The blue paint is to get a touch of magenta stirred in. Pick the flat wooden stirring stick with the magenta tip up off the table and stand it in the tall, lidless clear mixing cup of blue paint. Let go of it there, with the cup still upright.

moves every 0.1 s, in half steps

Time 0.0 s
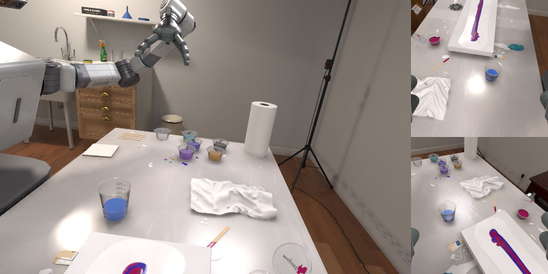C520 R435510308555555563581485443126t500425646i512574647m488574647e354556252 L471510448501564423400498497126t500575645i512426647m488426647e416538533

R498498501 L498498501
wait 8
L499498498500498500500t500499500i500501500m500501500
L508502488500492500500t500494500i500506500m500506500
L520510471500484500500t500488500i500512500m500512500
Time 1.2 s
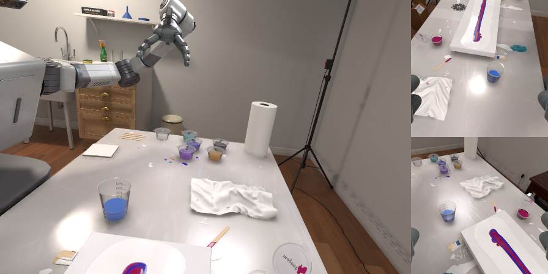C520 R435509308555555563581485443126t500425646i512574647m488574647e354556252 L473510446504564423400498493124t500571646i512430647m488430647e416538532

L534520449501472502500t500489500i500511500m500511500
L545528435500464504500t500491500i500511500m500511500
L551532430499462503500t500493500i500511500m500511500
L551536430499460503500t500495500i500511500m500511500
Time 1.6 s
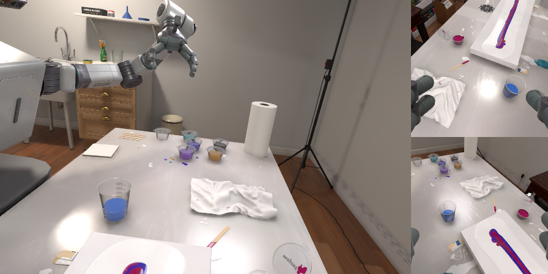C520 R435510307555555563581485443126t500425646i512574647m488574647e354556252 L483517433522565427405495468096t500559646i512445647m488445647e420538529

R496496502 L550538431501460502500t500494500i500511500m500511500
L548542432501460502500t500493500i500504500m500504500
L548546432499460503500t500492500i500504500m500504500
L548548432500458504500t500492500i500504500m500504500
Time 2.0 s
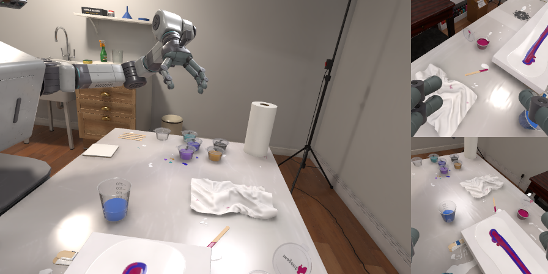C520 R435509307555555563581485443126t500425646i512574647m488574647e354556252 L495527418540566436419493442081t500550646i512453647m488453647e426537524

L547550434502460504500t500500499
L547554434501460502500t500489499i500512499m500512499e539486451
L544556438499460503500t500499500i500501500m500501500
L543558441499458503500t500496500i500503500m500503500
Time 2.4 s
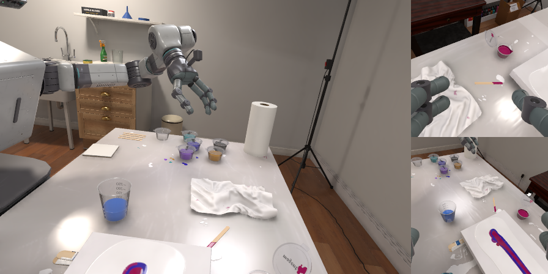C520 R435509307555554563581485443126t500425646i512574647m488574647e354556252 L505539405555567450439491421068t500545646i512459647m488459647e434535514

L541560441501458502500t500502500i500495500m500495500
L540560444501460502500
L538562445500460504500t500501500i500497500m500497500
L537564447500458504500
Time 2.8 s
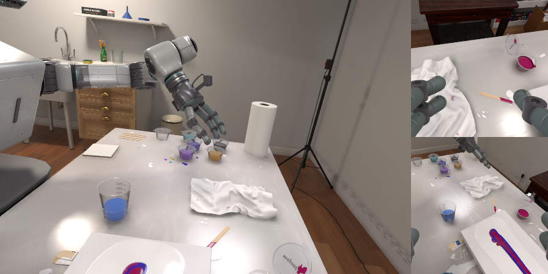C520 R435510307555555563581485443126t500425646i512574647m488574647e354556252 L514552393565569468464490407072t500545646i512456647m488456647e442534499

L535564451501458502500
L532564454501460502500
L531566457502460504500
L528564461500460504500
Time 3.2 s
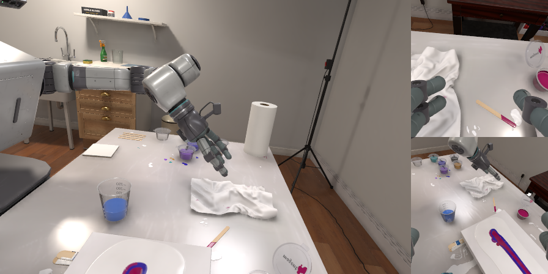C520 R435509307555555563581485443126t500425646i512574647m488574647e354556252 L522567383569571489493491401073t500545646i512456647m488456647e448535481

L524566462499458503500
L522564468501460502500
L519558474501464502500
L515552480501470502500
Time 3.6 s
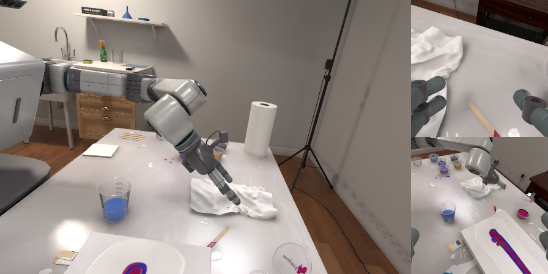C520 R435510307555555563581485443126t500425646i512574647m488574647e354556252 L527580377568573508521491403073t500545646i512456647m488456647e450538462

L511544486500480500500
L508538488500490500500
L502522495
L500506500
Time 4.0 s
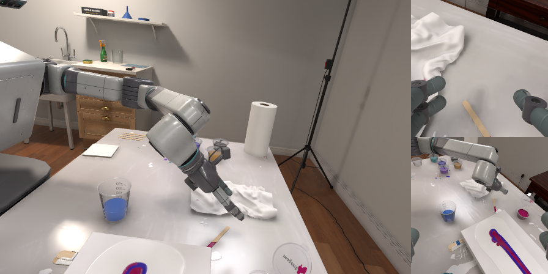C520 R435510307555554563581485443126t500425646i512574647m488574647e354555252 L529587375567573513528492404073t500545646i512456647m488456647e449541453

hold
hold
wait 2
L496496502
L495494504
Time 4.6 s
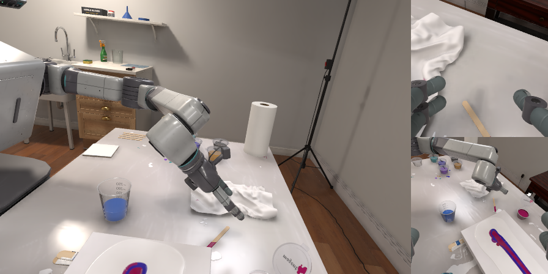C520 R435510307555554563581485443126t500425646i512574647m488574647e354556252 L528587375567573513527492404073t500545646i512456647m488456647e449541454

hold
hold
hold
L503506488
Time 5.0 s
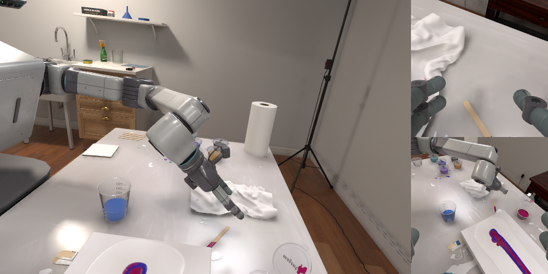C520 R435509307555554563581485443126t500425646i512574647m488574647e354556252 L529587375568573513527491404073t500545646i512456647m488456647e449541454

L510520473
L513542461500498500500
L516556458
L510558469
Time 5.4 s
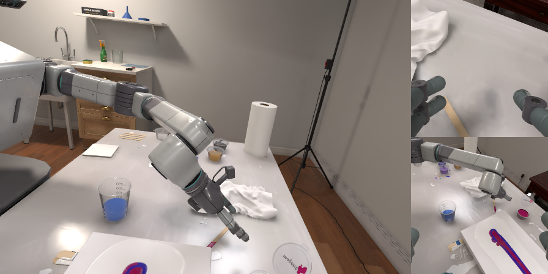C520 R435510307555555563581485443126t500425646i512574647m488574647e354556252 L531595367567573513528492404073t500545646i512456647m488456647e447544443

L503544488
L500532500497500499500
L499518503
hold
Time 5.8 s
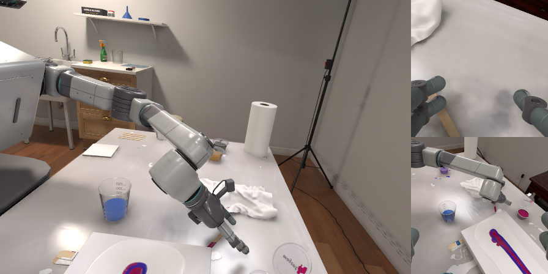C520 R435509308555554563581485443126t500425646i512574647m488574647e354555252 L532603366568573513528491405073t500545646i512456647m488456646e446547440

L495502503499500503500
L489502505498498505500
L482502508497494508500
L472502515495492513500
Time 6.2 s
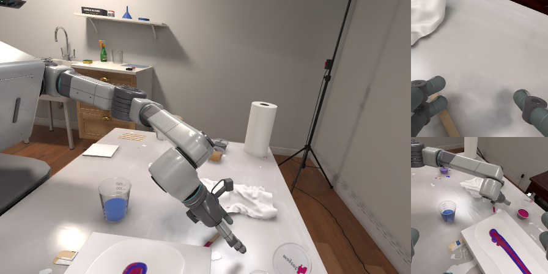C520 R435510307555554563581485443126t500425646i512574647m488574647e354555252 L530603366564575514531492405072t500545646i512456647m488458646e446547440

L463502519493490519500m500498500
L457502522492488521500m500497501
L456502520492486521500m500496501
L464502517495488518500m500495501
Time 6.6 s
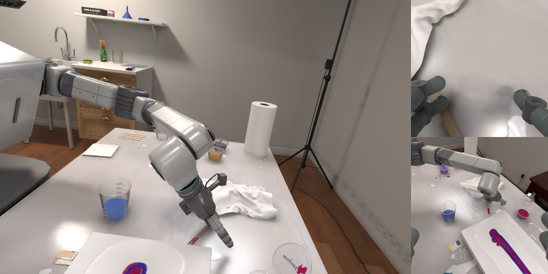C520 R435509307555554563581485443126t500425646i512574647m488574647e354555252 L522603370552584515539492408071t500545646i512456647m488458646e447548444

L473502513495492513500m500494501
L484502509
Lm500494500
hold
hold
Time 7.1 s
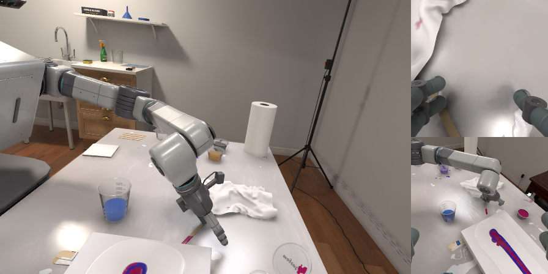C520 R435510307555554563581485443126t500425646i512574647m488574647e354555252 L520603371548586516542493409073t500545646i512456647m488456646e447548446

L495496504497496503500t500495494i500506493m500504493
L494488507494490507500t500491488i500511485m500511485
L494478511491484513500t500488485i500511485m500513485
L493470514487480519500t500490490i500510491m500511491
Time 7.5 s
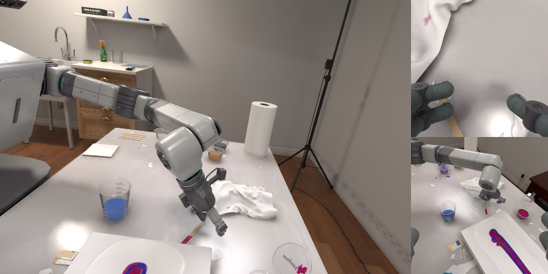C520 R435509307555554563581485443126t500425646i512574647m488574647e354555252 L519601372540590515550492414048t500534633i512469632m488469632e447548445

L490476520486478522500t500493495i500510497m500510497
L489482523485478520500i500511499m500511499
L489488525485476520500t500497500i500505500m500505500
L489490523488478521500t500495500i500505500m500505500
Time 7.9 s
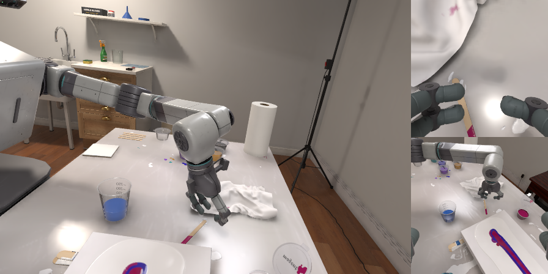C520 R435509307555554563581485443126t500425646i512574647m488574647e354555252 L517598376524597511565493424033t500528630i512478631m488478631e448547447

L489494523488478521500t500493500
L488496521488478521500t500495500m500503500
L490500522486476522500t500496500
L491502519487478519500t500501500
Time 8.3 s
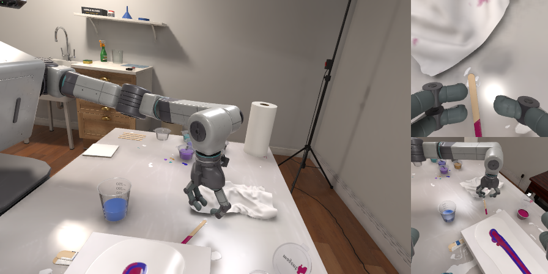C520 R435509307555554563581485443126t500425646i512574647m488574647e354556252 L515598380507600504577497436024t500522630i512481631m488481631e448548448

L493504514490482516500t500497498i500504499m500504499
L493504510492486512500t500498500i500501500m500501500
Lt500497499i500502499m500502499
Lt500499500i500499500m500498500
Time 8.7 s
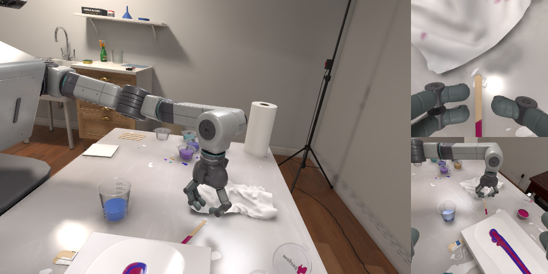C520 R435509307555554563581485443126t500425646i512574647m488574647e354556252 L514599382500600500582500443020t500520629i512483630m488483630e448549449

hold
Lt500500501
L496500502
L496518500498494501500
L493538499498488501500
L494544501500490500500
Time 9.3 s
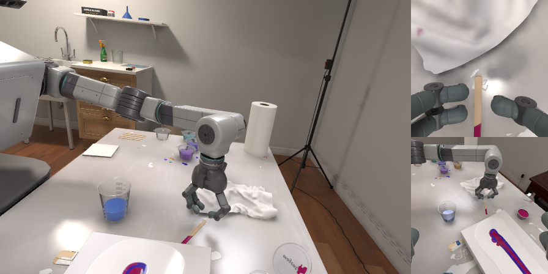C520 R435509307555554563581485443126t500425646i512574647m488574647e354556252 L514603381500600499584500446021t500520630i512482630m488481630e447551449

L496538502
L496528502
L496518502
L496508502
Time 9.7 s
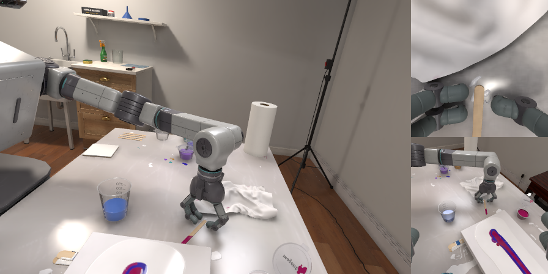C520 R435509307555554563581485443126t500425646i512574647m488574647e354556252 L513610381500600500585500448021t500519629i512482630m488481630e447554449

hold
hold
Lt500497501i500502501m500502501
L497500503t500495501i500504501m500504501
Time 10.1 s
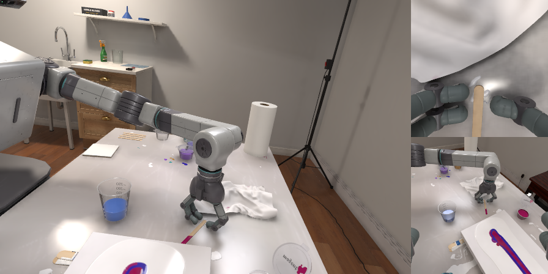C520 R435509307555554563581485443126t500425646i512574647m488574647e354556252 L513610381500600500585500448018t500518629i512483630m488482630e447554449

Lm500504500
L497500503t500496500i500505500m500505500
L497492503t500497500i500505500m500505500
L497484503t500497500i500505500m500505500
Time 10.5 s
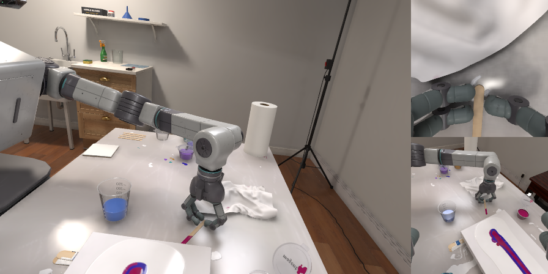C520 R435510307555555563581485443126t500425646i512574647m488574647e354556252 L513610381500600500585500448008t500513630i512489631m488488631e447554449

L497476503t500497500i500505500m500505500
L496470502t500496500i500505500m500505500
L496460502t500496500i500505500m500505500
L496454502t500496500m500504500
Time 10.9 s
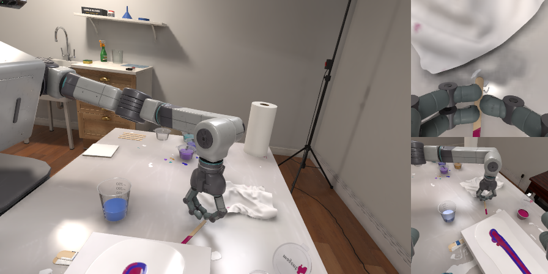C520 R435509307555554563581485443126t500425646i512574647m488574647e354556252 L513603381500600500585500448000t500508630i512494631m488494631e447551449

L497466503t500500499i500501500m500501500
Lt500499498i500502499m500502499
Lt500499499
hold
hold
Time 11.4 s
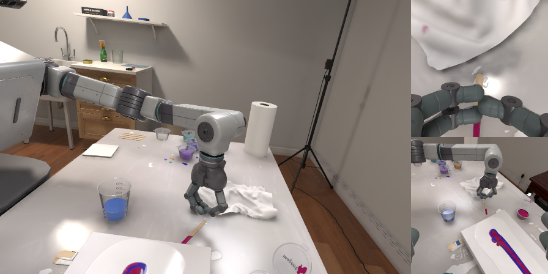C520 R435510307555554563581485443126t500425646i512574647m488574647e354556252 L513601381500600500585500448000t500507629i512496630m488496630e448550449

L496504502t500502500i500497500m500497500
L496510502t500508502i500490501m500491501
L497520503t500512501i500486501m500487501
L499524503m500489500
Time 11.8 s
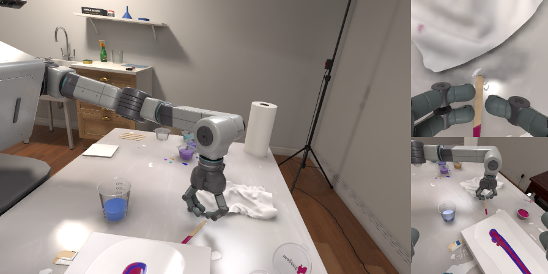C520 R435509307555554563581485443126t500425646i512574647m488574647e354556252 L513604381500600500585500448013t500516630i512486631m488486631e448551449

L499528503m500493500
L496526502
L496522502
L497514503
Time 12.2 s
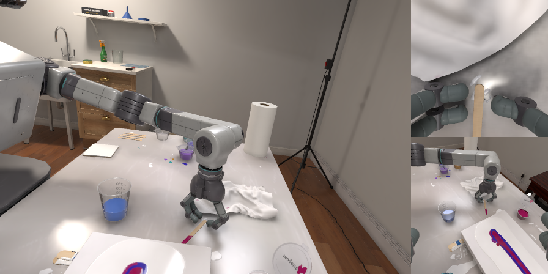C520 R435509307555554563581485443126t500425646i512574647m488574647e354556252 L513610381500600500585500448021t500519630i512482631m488482631e447553449

L496508502
L497504503
hold
Li500499500
hold
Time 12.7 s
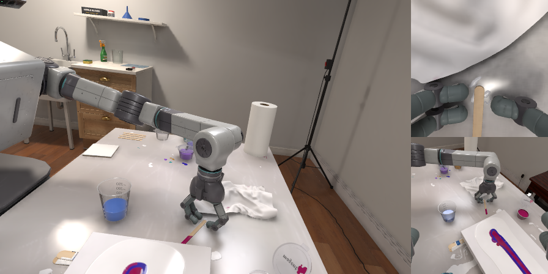C520 R435510307555554563581485443126t500425646i512574647m488574647e354556252 L513610381500600500585500448021t500519629i512482630m488481630e447554449

hold
Lt500497500i500502500m500502500
Lt500495500i500504500m500505500
hold
Lt500497501i500504501m500504501
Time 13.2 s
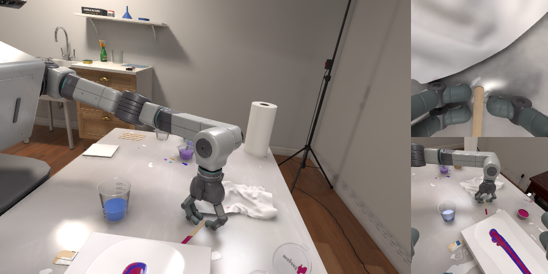C520 R435510307555554563581485443126t500425646i512574647m488574647e354556252 L513610381500600500585500448013t500515629i512485630m488486630e447554449

Lt500498501i500504501m500504501
Lt500498501i500504501m500504501
Lt500497500i500505500m500505500
Lt500496500i500505500m500505500
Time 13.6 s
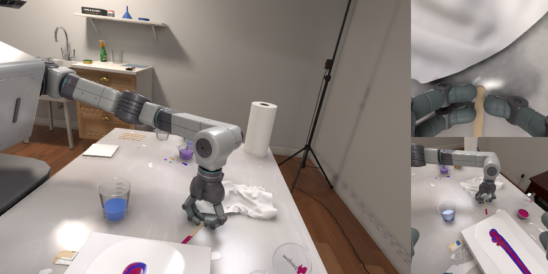C520 R435509307555554563581485443126t500425646i512574647m488574647e354556252 L513610381500600500585500448005t500512629i512490630m488490630e447554449

Lt500496500i500505500m500505500
L496502502t500500499i500501500m500501500
Li500501499m500501499
L496496502t500499498
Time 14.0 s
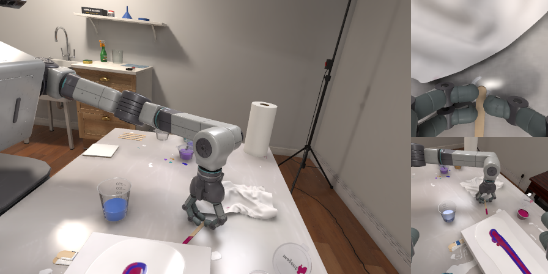C520 R435509307555554563581485443126t500425646i512574647m488574647e354556252 L513610381500600500585500448005t500512629i512491630m488491630e447554449

L497486503t500498499i500501499m500502499
L497478503
L496470502
L496460502
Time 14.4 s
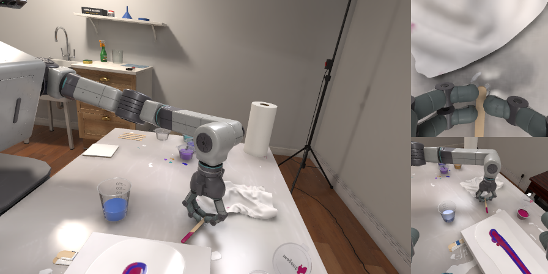C520 R435509307555554563581485443126t500425646i512574647m488574647e354556252 L513607381500600500585500448004t500512629i512491630m488491630e447552449

L497452503
L497466503
hold
hold
hold
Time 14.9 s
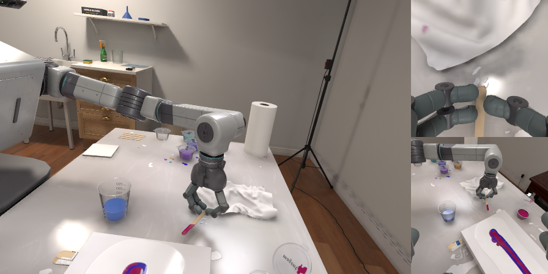C520 R435509307555554563581485443126t500425646i512574647m488574647e354556252 L513601381500600500585500448004t500512629i512491630m488491630e448550449

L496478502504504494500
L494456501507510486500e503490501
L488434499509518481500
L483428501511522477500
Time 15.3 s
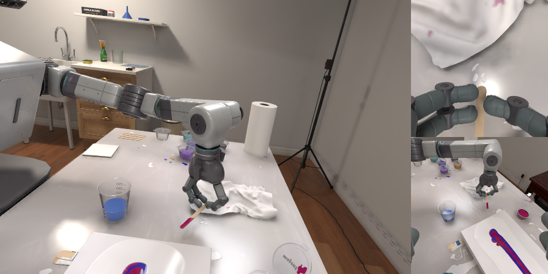C520 R435509307555554563581485443126t500425646i512574647m488574647e354556252 L513594381508600503581495442004t500512629i512491630m488491630e448548452

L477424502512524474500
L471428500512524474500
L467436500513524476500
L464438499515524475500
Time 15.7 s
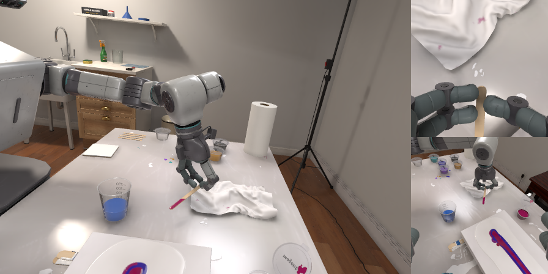C520 R435509307555554563581485443126t500425646i512574647m488574647e354556252 L508579381528596510568488428004t500512629i512491630m488491630e450542458

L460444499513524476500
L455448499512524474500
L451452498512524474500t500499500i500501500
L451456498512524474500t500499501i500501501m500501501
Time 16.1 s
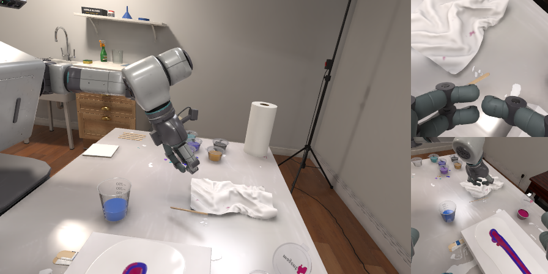C520 R435509307555554563581485443126t500425646i512574647m488574647e354556252 L500568380547588512552484416001t500511628i512492630m488493630e450536463

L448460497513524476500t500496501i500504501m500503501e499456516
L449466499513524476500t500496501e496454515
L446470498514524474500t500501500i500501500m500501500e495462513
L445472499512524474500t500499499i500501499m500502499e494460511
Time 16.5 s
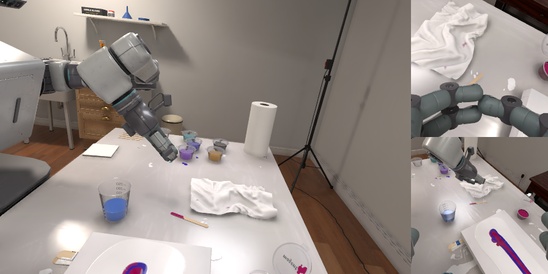C520 R435509307555554563581485443126t500425646i512574647m488574647e354555252 L489561379564576510532485407000t500508630i512495631m488495631e449527467

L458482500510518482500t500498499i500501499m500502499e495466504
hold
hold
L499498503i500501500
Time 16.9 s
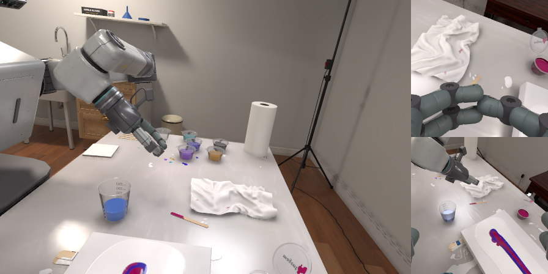C520 R435509307555554563581485443126t500425646i512574647m488574647e354556252 L485559379571570508524487404000t500506629i512495630m488496630e448523468

hold
L499498503
L519506502501502502500t500502500i500498500m500498500
L541516503502504504500t500508501i500491501m500491501
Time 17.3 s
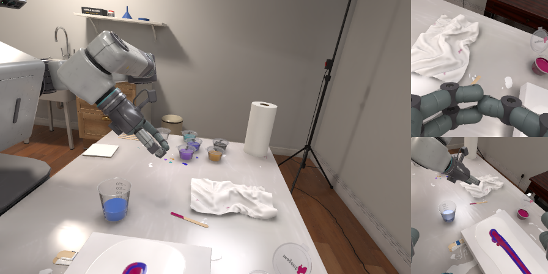C520 R435509307555554563581485443126t500425646i512574647m488574647e354556252 L487560379570571507523487403000t500508629i512495630m488495630e449523468

L563530504501510513500t500512500i500487500m500486500
L573540506504518522500t500511500i500488500m500488500
L569542506506524528500t500506500i500493500
L554538504507526530500
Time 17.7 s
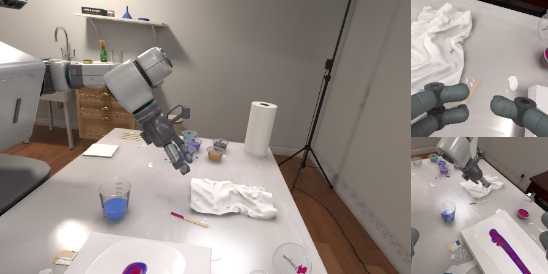C520 R435510307555555563581485443126t500425646i512574647m488574647e354556252 L501569379558581502512494401020t500519629i512482631m488482630e449528470

L541536503505526531500
L534538502505526531500
L529540502507524530500
L526542503507524530500
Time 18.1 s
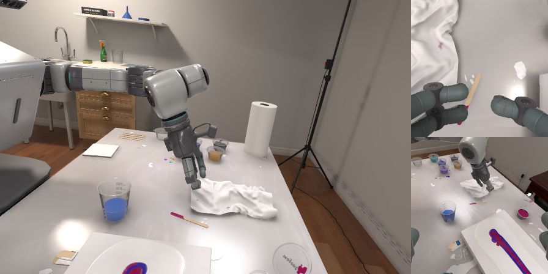C520 R435509307555554563581485443126t500425646i512574647m488574647e354556252 L508578379538592498494500400021t500520630i512482631m488482630e450534468

L521542503507524530500
L519544502505526531500
L516546501505526531500
L514546502507524530500
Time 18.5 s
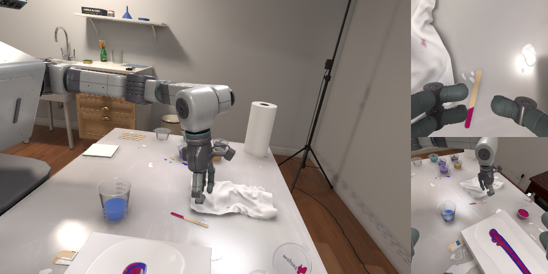C520 R435509307555555563581485443126t500425646i512574647m488574647e354556252 L512588379516599497476501403021t500520630i512482631m488482630e450539460

L510542502507522525500
L507538501504520522500
L505538502503514516500
L503534503502508508500
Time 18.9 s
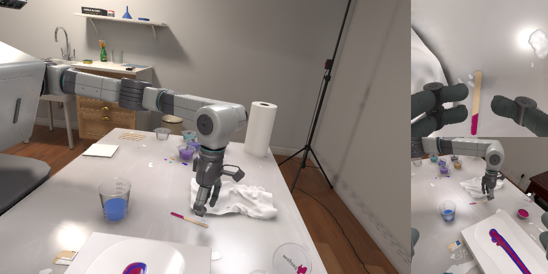C520 R435509307555554563581485443126t500425646i512574647m488574647e354556252 L514597379501600500464500407021t500520630i512482631m488482630e449542449

L500524504
hold
hold
L496496502500500500500
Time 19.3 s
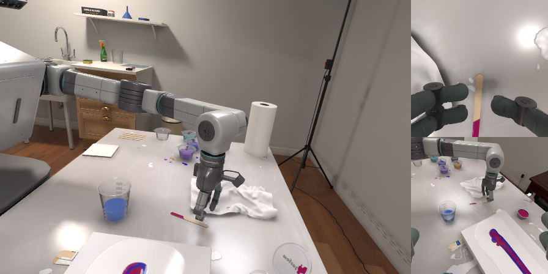C520 R435509307555554563581485443126t500425646i512574647m488574647e354556252 L514599379500600500464500407021t500520630i512482631m488482630e448543448

hold
hold
L496518506
L495538509500502500500
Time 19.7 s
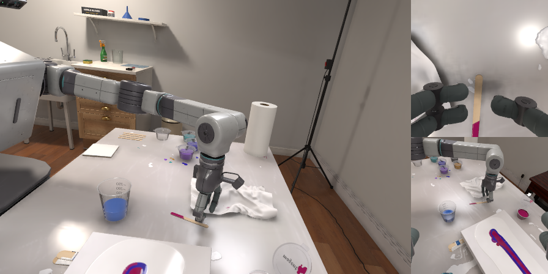C520 R435509307555554563581485443126t500425646i512574647m488574647e354556252 L514601379500600500463500407021t500520630i512482631m488482630e448544448

L495544509
L495536504
L495528503
L496516502
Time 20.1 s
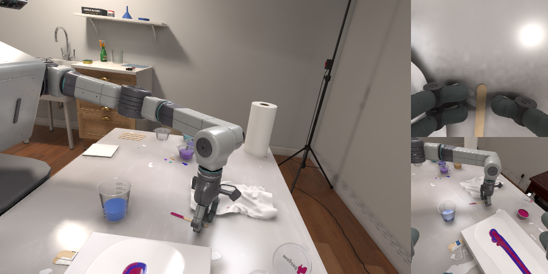C520 R435510307555554563581485443126t500425646i512574647m488574647e354556252 L513610380500600500463500407021t500520630i512482631m488482630e448548449

L496506502
hold
hold
Lt500496500i500502500m500502500
Lt500494500i500505500m500505500
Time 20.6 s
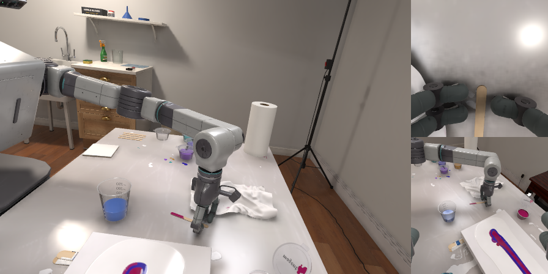C520 R435509307555554563581485443126t500425646i512574647m488574647e354556252 L513610380500600500463500407020t500518629i512482630m488482630e448548448

hold
Li500504500m500504500
Lt500498501i500504501m500504501
Lt500498501i500504501m500504501
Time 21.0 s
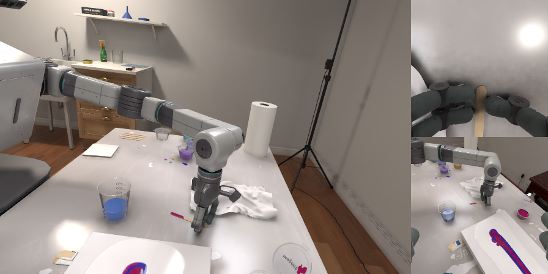C520 R435510307555554563581485443126t500425646i512574647m488574647e354556252 L513610380500600500463500407009t500513629i512487630m488487630e448548448

Lt500497500i500504500m500504500
Lt500496500i500505500m500505500
Lt500496500i500505500m500505500
Lt500500499i500501499m500501499
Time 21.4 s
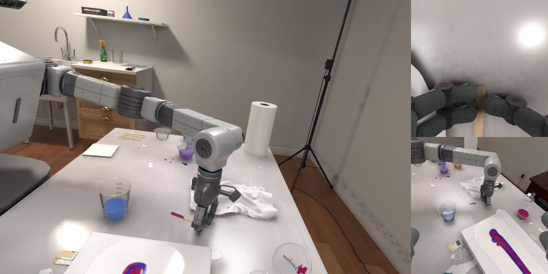C520 R435509307555554563581485443126t500425646i512574647m488574647e354556252 L513610380500600500463500407004t500511630i512490631m488490631e448548448

Lt500499498
L496494502
L496484502
L496476502
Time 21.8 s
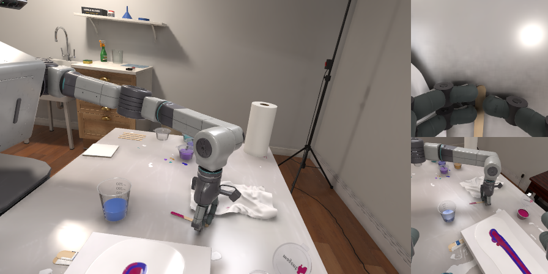C520 R435510307555555563581485443126t500425646i512574647m488574647e354556252 L513609380500600500463500407005t500512629i512490630m488490630e448548449

L496470502
L496460502
L497452503
L497466503
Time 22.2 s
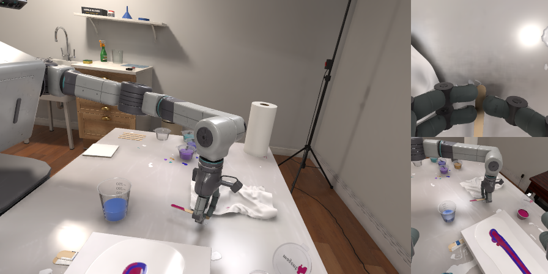C520 R435509307555554563581485443126t500425646i512574647m488574647e354556252 L513602380500600500463500407005t500512629i512490630m488490630e448544449

L497486503
hold
hold
L496474502495504494500
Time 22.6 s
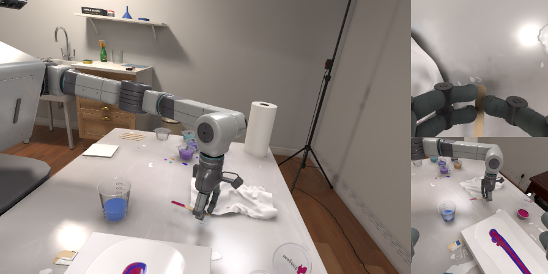C520 R435510307555554563581485443126t500425646i512574647m488574647e354556252 L513600380500600500462500407005t500512629i512490630m488490630e448544449

L493450503490510487500
L485426505483516482500
L476418505479520479500
L468416502478520477500
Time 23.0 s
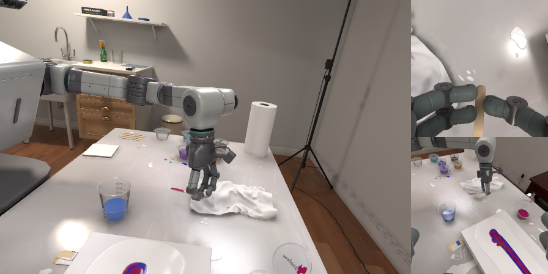C520 R435509307555554563581485443126t500425646i512574647m488574647e354556252 L510585380514598487451495413005t500512629i512490630m488490630e450541463

L461422501478522477500
L453426499477522478500
L447434500477522478500
L442442498477522478500
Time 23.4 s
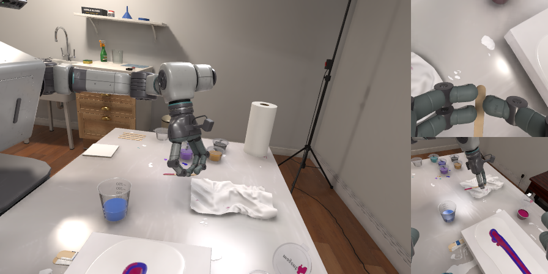C520 R435509307555554563581485443126t500425646i512574647m488574647e354556252 L501571379526591468437491423005t500512629i512490630m488490630e449540479

L437446498478522477500
L433452498478522477500
L431458499477522478500e481526555
L431466499477522478500
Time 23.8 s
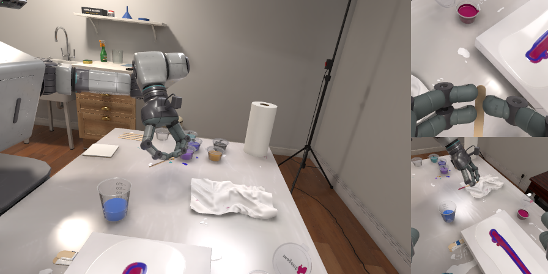C520 R435509307555554563581485443126t500425646i512574647m488574647e354556252 L487562377534579449424492435005t500512629i512490630m488490630e445543493

L428470498477522478500
L428476498478520477500
L430482497478522477500
L430484497476522476500
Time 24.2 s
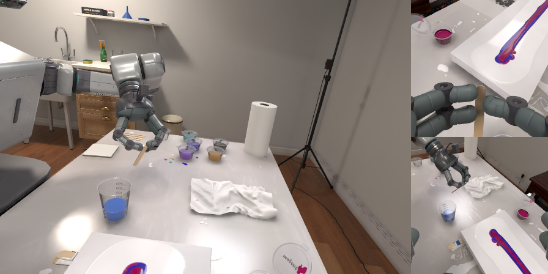C520 R435509307555554563581485443126t500425646i512574647m488574647e354556252 L473557376537563432414496449005t500512629i512490630m488490630e440548503

L435490497477522478500
L437496498478522477500
L439502497478522477500
L446506498477522478500
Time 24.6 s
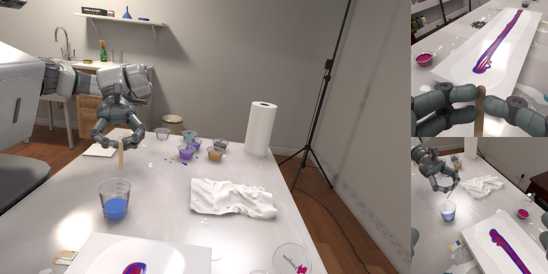C520 R435509307555554563581485443126t500425646i512574647m488574647e354556252 L460556375535545418407504463005t500512629i512490630m488490630e433555512

L453510499477522478500
L465510501480518481500
L476508500486512484500
L487504500491506491500
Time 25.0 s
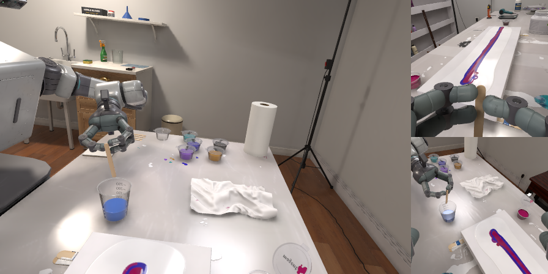C520 R435509307555554563581485443126t500425646i512574647m488574647e354556252 L454558374530530409405513473005t500512629i512490630m488490630e427562518

L494500501497504497500
hold
hold
L496518502
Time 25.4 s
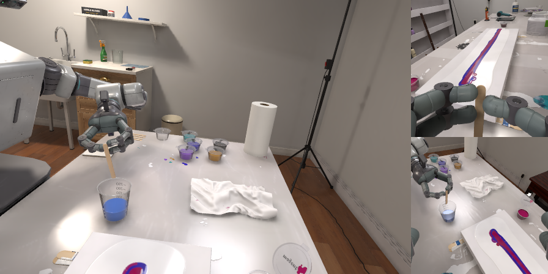C520 R435509307555554563581485443126t500425646i512574647m488574647e354556252 L454559374529529409404513474005t500512629i512490630m488490630e426562519

L496542502
L493568503
L493582503e481528507
L493576503501500502500
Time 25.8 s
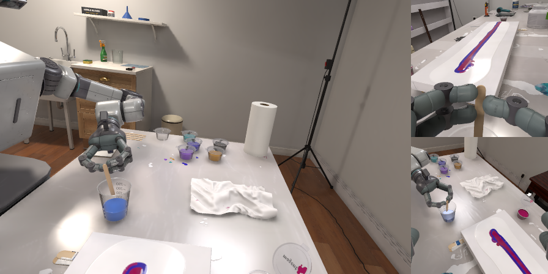C520 R435510307555555563581485443126t500425646i512574647m488574647e354556252 L453574374529529409404513474005t500512629i512490630m488490630e423567520

L495560503
L495542503
L496532500
L498520501
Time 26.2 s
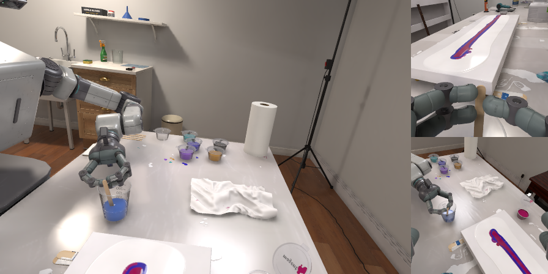C520 R435509307555554563581485443126t500425646i512574647m488574647e354556252 L452583374529530409404512474005t500512629i512490630m488490630e420571520

L498512501
hold
hold
hold
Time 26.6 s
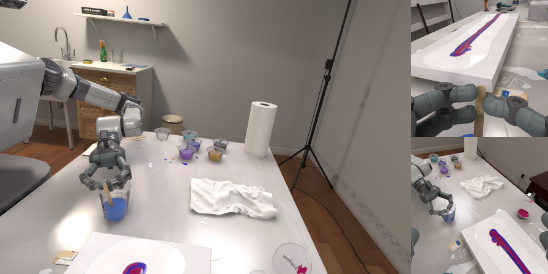C520 R435509307555554563581485443126t500425646i512574647m488574647e354556252 L452584374529530409404512474005t500512629i512490630m488490630e420571520

L496498502t500499500
Lt500501500i500501500m500501500
L497498503i500499500m500499500
L498494505t500502500i500498500m500498500
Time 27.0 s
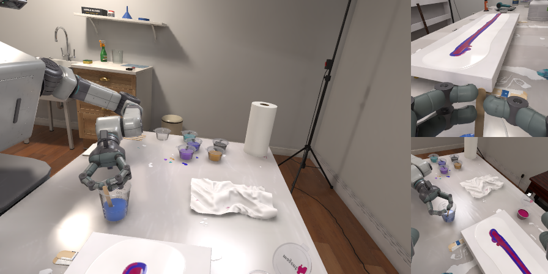C520 R435509307555554563581485443126t500425646i512574647m488574647e354556252 L452584375529530409404512474005t500513629i512490630m488490630e420572520

L497486508503500501500t500505500i500494500m500494500
L494478511508498503500t500510500i500489500m500489500
L493470519513498505500t500514500i500485500m500485500
L491464524517498508500t500516501i500483500m500483500
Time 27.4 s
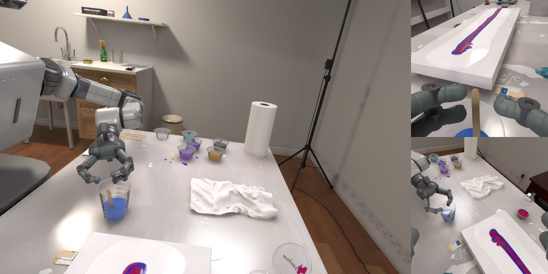C520 R435509307555554563581485443126t500425646i512574647m488574647e354556252 L452580377529537412404511473030t500525629i512478630m488478630e420568521

L488454532523498511500
L484448538526498512500
L483440545528498513500
L482440548528498513500
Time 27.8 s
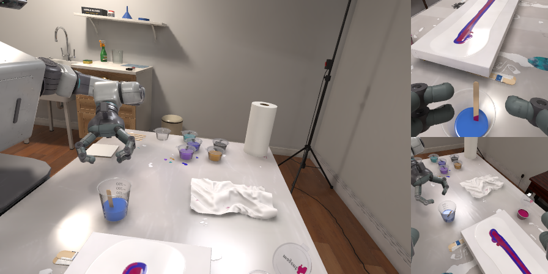C520 R435509307555554563581485443126t500425646i512574647m488574647e354556252 L449570386526555421404507473048t500533630i512468630m488468630e423558523

L484442547522500510500t500500499e505448511
L485454540514500507500
L491474524
hold
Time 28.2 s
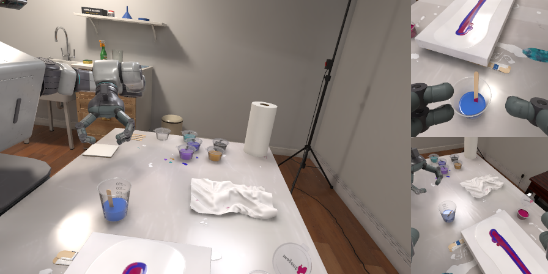C520 R435509307555554563581485443126t500425646i512574647m488574647e354556252 L446562392524563426404506474048t500533629i512468630m488468630e423550526

L498498501
hold
hold
hold
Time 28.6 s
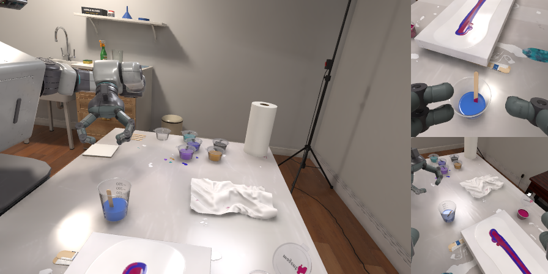C520 R435509307555554563581485443126t500425646i512574647m488574647e354556252 L446563392524563426404506474048t500533629i512468630m488468630e423550526

hold
hold
hold
hold
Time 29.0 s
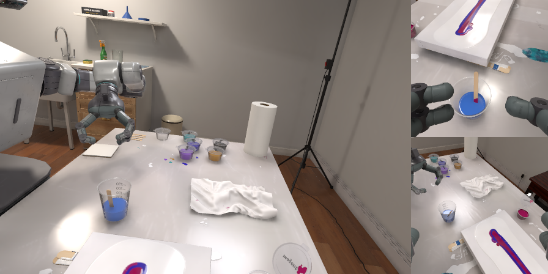C520 R435509307555554563581485443126t500425646i512574647m488574647e354556252 L446563392524563426404506474048t500533629i512468630m488468630e423550526

hold
hold
hold
hold
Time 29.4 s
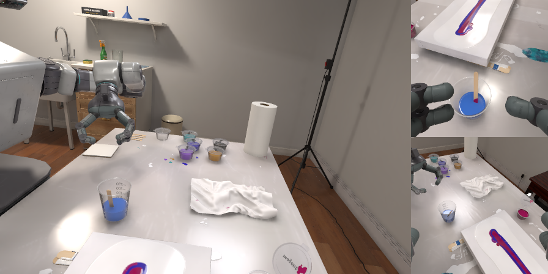C520 R435509307555554563581485443126t500425646i512574647m488574647e354556252 L446563392524563426404506474048t500533629i512468630m488468630e423550526

hold
hold
hold
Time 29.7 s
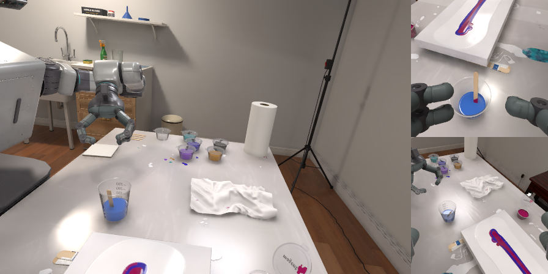C520 R435509307555554563581485443126t500425646i512574647m488574647e354556252 L446563392524563426404506474048t500533629i512468630m488468630e423550526

hold
hold
hold
hold
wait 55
done
